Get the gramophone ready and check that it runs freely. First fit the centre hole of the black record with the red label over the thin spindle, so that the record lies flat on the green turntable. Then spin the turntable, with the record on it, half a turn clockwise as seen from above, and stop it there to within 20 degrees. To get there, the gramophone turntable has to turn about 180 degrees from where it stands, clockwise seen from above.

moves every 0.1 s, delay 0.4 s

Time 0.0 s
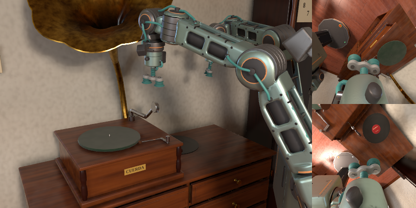C516 R559555576486599503501498600040e611513521 L498543474499600509418493557040e563522422

hold
L505500496
L512500491
L520499486
L524499482
L523499483
L518500487
L510500492
L504500497
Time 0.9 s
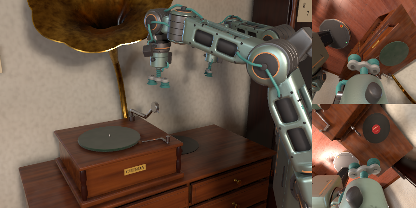C516 R559555576486599502501498600040e611513521 L503544471499600509418493557040e568518418

hold
hold
R500499500 L500499500
R500495500e500495500 L500495500e500495500
R501488500e500488499 L500488500e500488500
R501480500e501481500 L500480500e500481500
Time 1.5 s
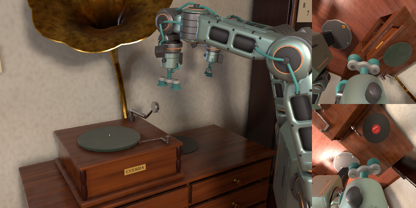C516 R559555576486599502501498600040e611513521 L510543466499600510418493557040e576514412

R501474499e504478504 L501474499e499479500
R500473500e505477506 L500473499e499479500
R500476500e502478502 L500477500e500479500
R500478500e500478500 L500479500e500478500
R500478500e500478500 L500478500e500478500
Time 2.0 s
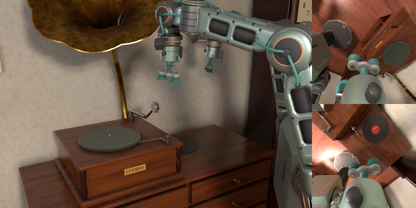C516 R559550576486599503501498600040e611508521 L510539466499600509418493557040e576510412

R500478500e499478499 L500478500e500478500
R500479500e499478499 L500479500e500478500
R500480500e498479498 L500480500e501478500
R500484500e494480494 L500484500e502478499
R500492499e494488494 Le501486499
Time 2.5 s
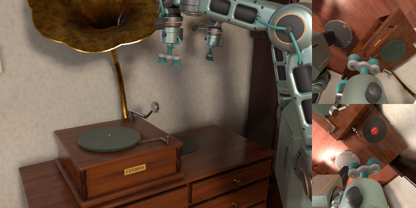C516 R559537576486599503501498600040e613497523 L510526465499600510418493557040e576499412

Re498496497
hold
hold
hold
R499504503500503500500
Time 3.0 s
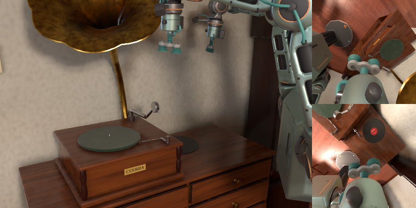C516 R559529576486599502501498600040e611486521 L511518466499600509418493557040e576488412

R497510505499507500500 L500499499
R495517508499512501500
R494522511499516501500
R494525513499517501500
R494526514499518502500
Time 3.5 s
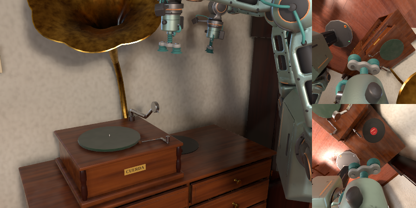C516 R559530577486599503504498600040e610487521 L511517466499600510418493557040e576488412

R493526514499519502500
R493526513499519502500e478509499
R493526513499519502500e474511500
R493527513499519502500
R493527514500519502500
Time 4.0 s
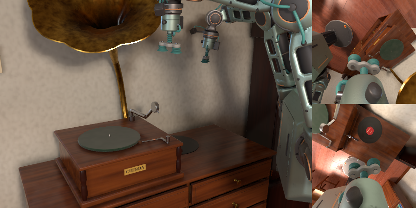C516 R555542583485599504533501594040e601490518 L510517465499600510418493557040e576488412

R493527514500519503500
R493526513500519503500
R493526513499518503500
R493527513499518503500
R493527513500519504500
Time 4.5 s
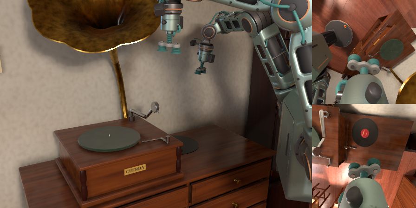C516 R552555589484598507560504580040e590495519 L510517466499600510418493557040e576488412

R493527513500519504500
R493527513499518504500e493506510
R493526513499518504500
R493526514500518504500
R493526514500519505500
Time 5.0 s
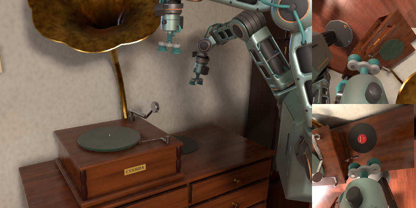C516 R548571597481598512585510552040e583499523 L510517466499600510418493557040e576488411

R493526513499519505500
R493526513499518505500
R494527514499518505500
R493527514499518505500
R493526514499518505500
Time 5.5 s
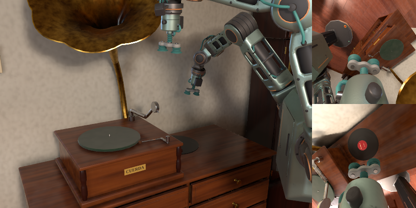C516 R544585604479596517596517520040e578503529 L510517466499600510418493557040e576488412

R493526513499518505500
R493526513498518506500
R493527513498518506500
R494527514498518506500
R493527513498518505500
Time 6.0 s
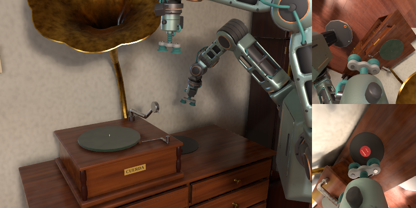C516 R540599611478595521596525488040e573509537 L510517466499600510418493557040e576488412

R493527513497518505500
R493526513497518506500
R493527512496518506500
R493527512496518506500
R493527512496518505500
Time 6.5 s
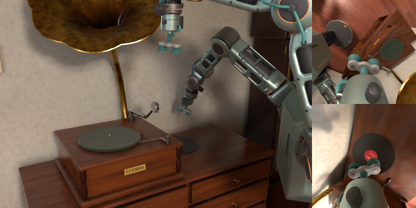C516 R537613618477594525584532456040e569516546 L510517466499600510418493557040e576488412

R493528511496517505500
R493527510497517505500
R494524510497516505500
R495520508497513505500
R496516505498510504500
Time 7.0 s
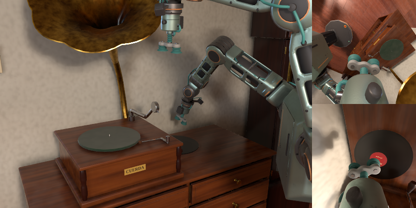C516 R533627625476594525562535430040e567525557 L510517466499600510418493557040e576488412

R498511503499507502500
R498505501
R499501500500501501500
hold
hold
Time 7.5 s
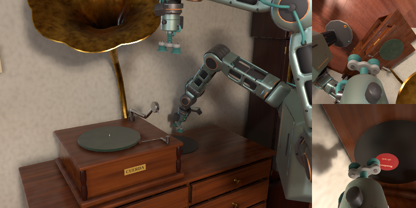C516 R530639629475593527540535415040e565534564 L510517466499600510418493557040e576488412

R500503501498500498460
R500507501496500496500
R499512503493500493500
R496515506490500491500
R495517508489500490500
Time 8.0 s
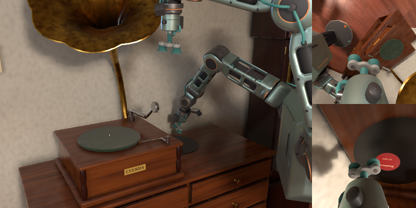C516 R530639629475593527539535415040e565535565 L510517466499600510418493557040e576488412

R495518509489500490500
R496516507490500491500
R498514505491500492500
R500513502494500495500
R500512501496500497500
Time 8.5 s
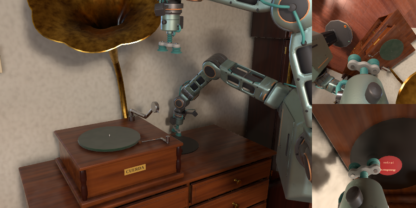C516 R528646632489599512542516411000e566544572 L510517466499600510418493557040e576488412

R500510500
R500509500
hold
R500502500
R500491501
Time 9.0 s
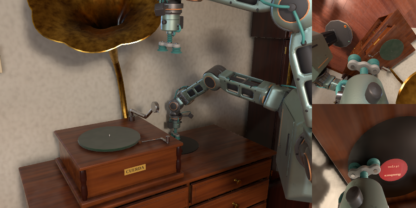C516 R527653634500600500543500410000e568558580 L510517466499600510418493557040e576488412

R500478503501501500500
R500465507502502502500
R502459510503504504500
R505464505504504504500
R508473498504503504500
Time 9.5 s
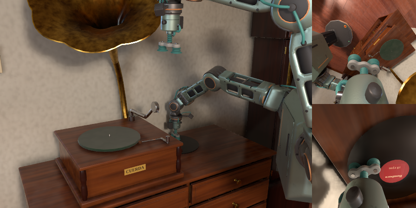C516 R527654634500600500543500410000e568559581 L510517465499600510418493557040e576488412

R506485496
hold
hold
hold
hold
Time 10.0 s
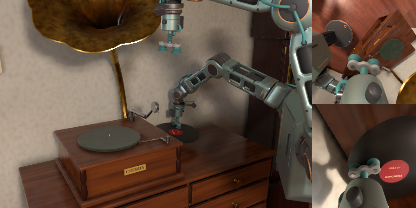C516 R529636636493600507538509408000e570544577 L510517465499600509418493557040e576488412

hold
Re503498502
Re509494506
Re515492511
Re517493512
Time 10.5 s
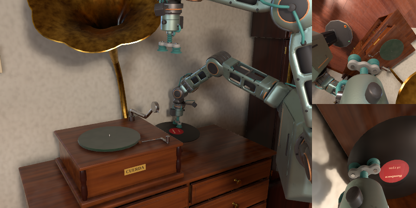C516 R529636636494600507538509408000e570542576 L510517466499600509418493557040e576488412

R501499500e517496513
Re516500514
Re516502514
Re514505514
Re514508515
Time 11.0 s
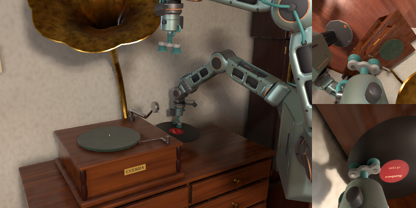C516 R529636636494600507538509408000e575540580 L510517465499600510418493557040e576488412

R501500500499501500500e513511514
Re511513513
Re509515512
R503493497501501501500e515504511
R508484491503502503500e526488510
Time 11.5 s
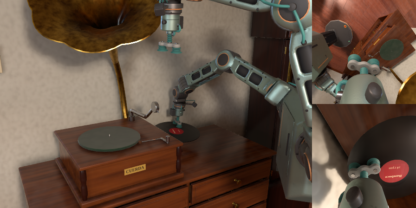C516 R529635636493600507539509408000e583541587 L510517465499600510418493557040e576488412

R513472483506503506500
R518463476508504508500
R520459471508505509500
R519459468506505509500
R517460466503505506500
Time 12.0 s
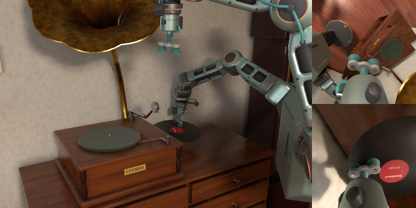C516 R530633634491599510537512408000e591543593 L510517466499600509418494557040e576488412

R517462465500505503500
R515463463497505502500e525484493
R514463461496505501500e521485492
R512464460495506501500
R510464458495506501500
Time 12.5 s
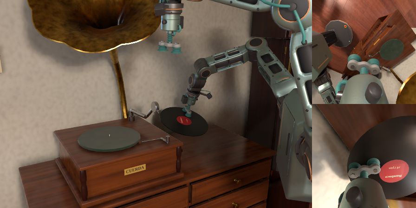C516 R540612619478595524526529408000e616529596 L511517465499600510418493557040e576488411

R507466456495505500500
R504467455494505500500
R499469453494505501500
R495472452494505502500
R490476451494505502500
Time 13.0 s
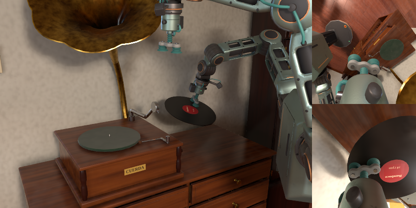C516 R548592597476595521516525405000e627520591 L511517466499600509418494557040e576489412

R485478450493505502500e484486485
R480482450493505502500e476494491
R475486451492505502500e472495490
R471491453492505502500e469492484
R467494453493504503500e467491480
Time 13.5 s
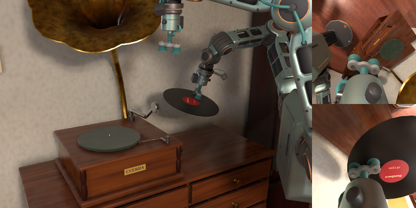C516 R546577572475596516506518402000e627510582 L511517465499600509418493557040e576489412

R464497455494504503500e464494479
R461500458493505503500
R458503462493505503500
R455506465494504503500
R453509469495504503500
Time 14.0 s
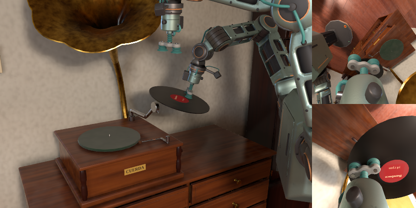C516 R533571548472596509497508400000e613505574 L510517466499600509418493557040e576488412

R450512474495505503500
R449516482495505503500
R448519491496505503500
R449522502497505501500
R451524512498505497500
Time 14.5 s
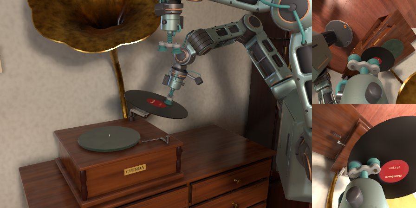C516 R513573532469595504489500401000e593504561 L510517466499600509418493557040e576488412

R455525521498506492500
R460525528498506487500
R466526531498506485500
R471528531497506485500
R477529526498505487500
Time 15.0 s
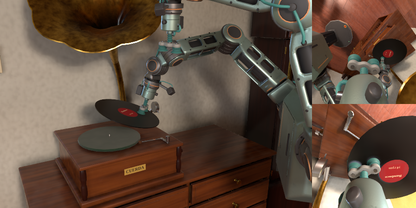C516 R485584530471596502479495402000e573514549 L511517466499600509418493557040e576488412

R482530520499503491500
R489528513500501496500
R495523508
R498515504
hold
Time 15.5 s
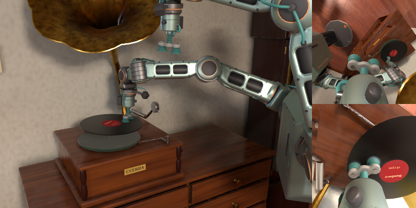C516 R471596544496600500468498405000e549541530 L510517465499600510418493557040e576488412

hold
hold
hold
R500502500
R500505500
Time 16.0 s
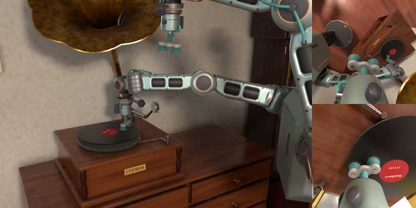C516 R468607548500600500467500406000e545553530 L510517465499600510418493557040e576488412

R500507500
R500507500
R500507500
R500506500
R500504500
R500503500
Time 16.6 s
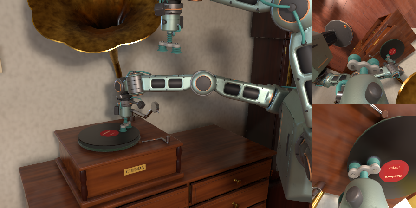C516 R468609548500600500467500406000e545554530 L510517465499600510418493557040e576488412

R499504500
hold
hold
hold
R500506501
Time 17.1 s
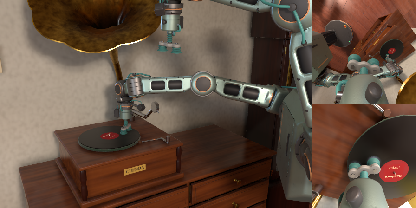C516 R468611548500600500467500406000e545555530 L510517465499600510418493557040e576488412

R500507500500501500500
R502508499500504500500
R504508496500508500500
R505508493499513500500
R506508491499516500500e500500497
R506508490499518500500e499502497
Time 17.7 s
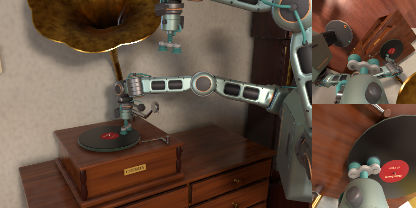C516 R468611548500600500466500406000e545555530 L511517465499600510418493557040e576488412

R506509489499518500500e500500497
R505509488499519500500e499502498
R504509488499519500500e499503497
R503509488499518500500e499504496
R502509488499518500500e500501497
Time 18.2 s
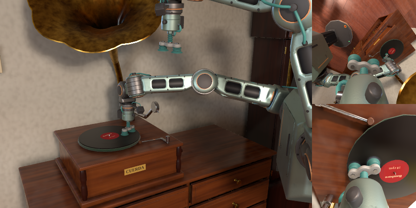C516 R471611543500600500443500418000e545553528 L511517465499600510418493557040e576488412

R501509488499519500500e500500498
R500509488499519500500e500500499
R499509488499519500500e500500498
R499509488499519500500e500501497
R498509488499519500500e499503495
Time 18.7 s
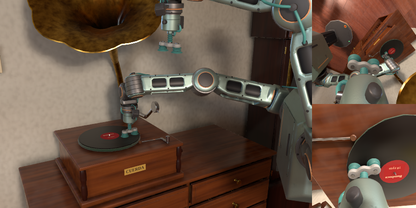C516 R473611537500600500421500439000e545552526 L511517465499600510418493557040e576488412

R497509488499520500500e498508492
R496509488499520500500
R495509488499520500500
R494509489499520500500
R493509489499520500500
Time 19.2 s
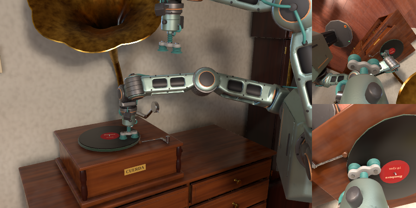C516 R473612530500600500404500471000e545552523 L511517465499600510418493557040e576488412

R492509490500520501500
R492509490500520501500
R491509491499520501500
R490509491499520501500
R491509493499517501500
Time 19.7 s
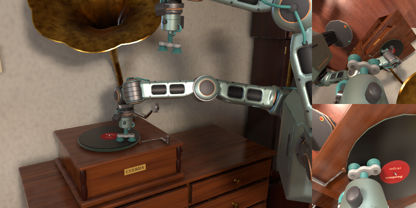C516 R471612524500600500400500501000e544556516 L511517465499600510418493557040e576489412

R493510495500513500530
R496509498500509500500
R498509500
hold
hold
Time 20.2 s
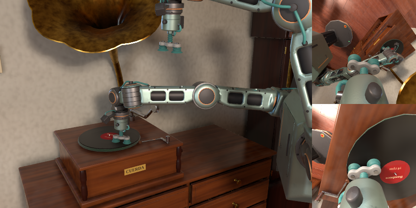C516 R466612519500600500406500533000e544562512 L511517465499600510418493557040e576488412

hold
hold
hold
R500494500e501490502
R500486501500499500500e502481504
R500481504500495500500e503480505
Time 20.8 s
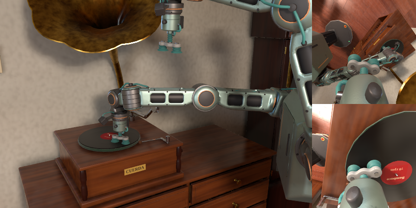C516 R466613519500600500408500538040e543563512 L511517465499600510418493557040e576489412

R501480509500491500500
R501484516500486500500
R502490521500483500500
R502496523500482500500
R502498524500482500500
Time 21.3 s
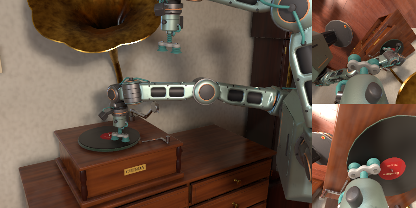C516 R466608520500600500406500534040e544558513 L510517465499600510418493557040e576489412

R502499524500482500500
R502499524500482500500
R502500524500481500500
R502502524500482500500
R502504523500483500500
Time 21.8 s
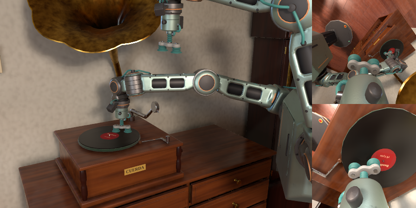C516 R466604531500600500400500504040e545551520 L510517465499600510418493557040e576489412

R502505521500484500500
R501506517500485500500
R501507512500488500460
R501510508500492500500
R501511505500496500500
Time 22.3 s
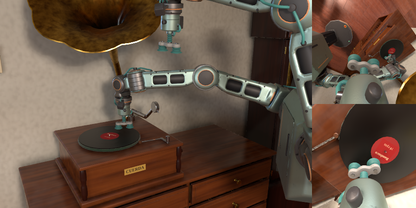C516 R467605543500600500404500472040e547548528 L510517466499600510418493557040e576489412

R500511502
R500508501
R500505500
R500503500
R500505500
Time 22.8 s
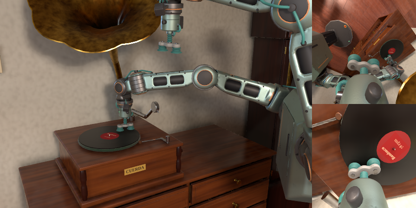C516 R468610548500600500410500457040e547548532 L510517465499600510418493557040e576489412

R500508499
R502509498500504500500
R504509495500508500500
R505509493500513500500
R506510491500516500500
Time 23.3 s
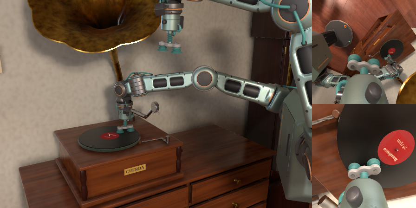C516 R468611548500600500410500457000e547550532 L511517465499600510418493557040e576489412

R506510489500518500500
R505510489499519500500
R504510489499518500500
R504510488500518499500
R503510488500519499500
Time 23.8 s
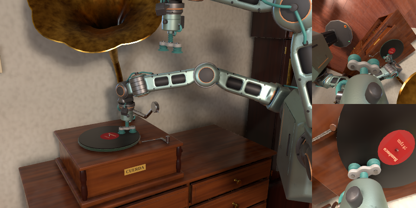C516 R470612545500600500403500476000e548547532 L511517465498600510418493557040e576489412

R502510487499519500500
R501510487499519500500
R500510487499519499500
R499510487500519499500
R498510487500519499500
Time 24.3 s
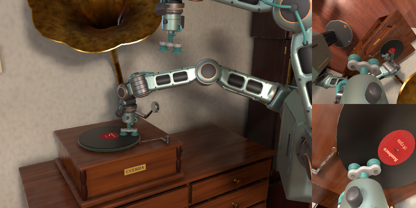C516 R472612538500600500400500510000e548544530 L511517465498600510418493557040e576489412

R497510488499518500500
R497510488499519500500
R496510488499519500500
R495511488499519499500
R494511488499519500500e494522483
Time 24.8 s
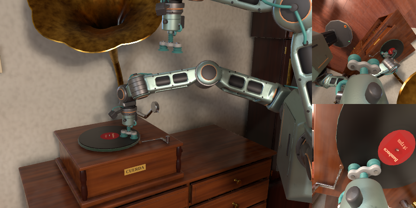C516 R473612531500600500409499542000e547546527 L511517465498600510418493557040e576489412

R493511489499519500500e494523484
R492511489499520500500
R491511490499520500500
R490511491499519500500
R490511491499519500500
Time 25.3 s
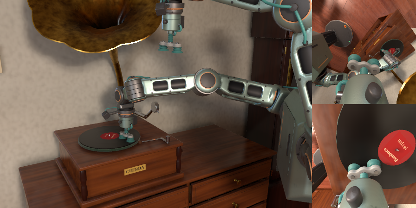C516 R471612525500600500428499570000e545551520 L511517465498600510418493557040e576488412

R491510493499516500500
R493510495499512500530
R495510498499507500500
R497509500
hold
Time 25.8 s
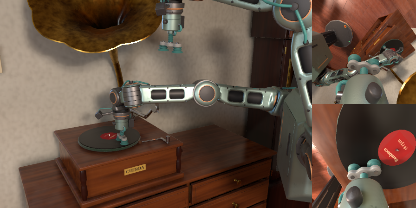C516 R467612520500600501455499589000e544560513 L511517465498600510418493557040e576488412

hold
hold
R500504500
hold
hold
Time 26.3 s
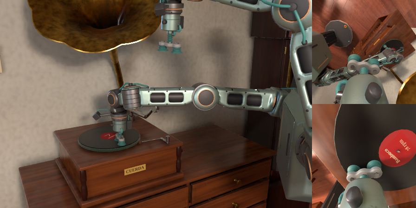C516 R465614519500600500462500592040e543563512 L511517465499600510418493557040e576488412

hold
R501496500
R503488500e502486501
R508477501500501502500e506465505
R514471502500501504500e510452512
R518474502500501507500e513450527
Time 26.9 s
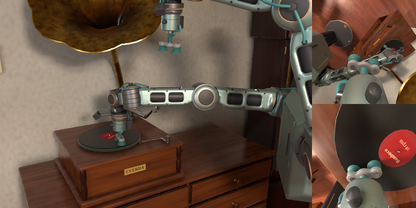C516 R465614519500600500462500592040e543563512 L511517465499600510418493557040e576488412

R520482501500500508500e517454546
R519484500500500509500
R520484500500500511500
R524485499501500514500
R527486499500500514500
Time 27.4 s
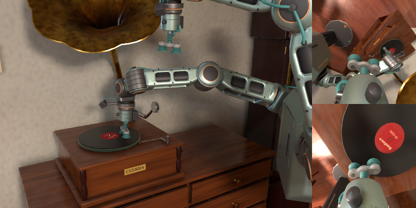C516 R471603519492600500463497593040e547545518 L511517465499600510418493557040e576488412

R528489499500500511500
R525493499500500507500
R519496499500499503500
R511498499
R505499500
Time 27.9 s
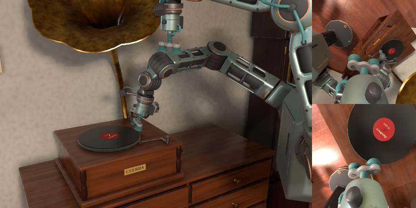C516 R483595519470595500465489593040e560530549 L511517465499600510418493557040e576488411

hold
hold
hold
hold
hold
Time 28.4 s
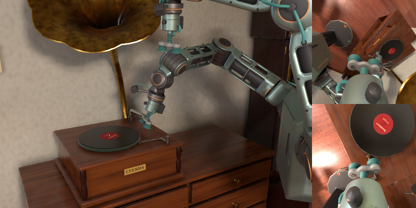C516 R490593519465594500464487592040e566527558 L510517465499600510418493557040e576488412

hold
hold
hold
hold
hold
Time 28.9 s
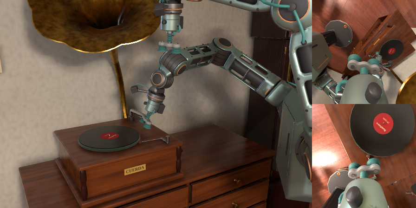C516 R490593519466594500464487592040e566527558 L510517466499600510418493557040e576488412

hold
hold
hold
hold
hold
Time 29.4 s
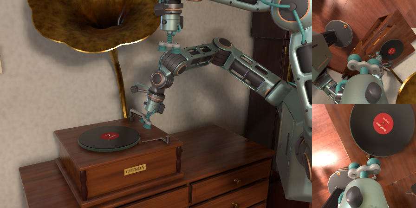C516 R490593519466594500464487592040e566527558 L510517466499600510418493557040e576488412

done
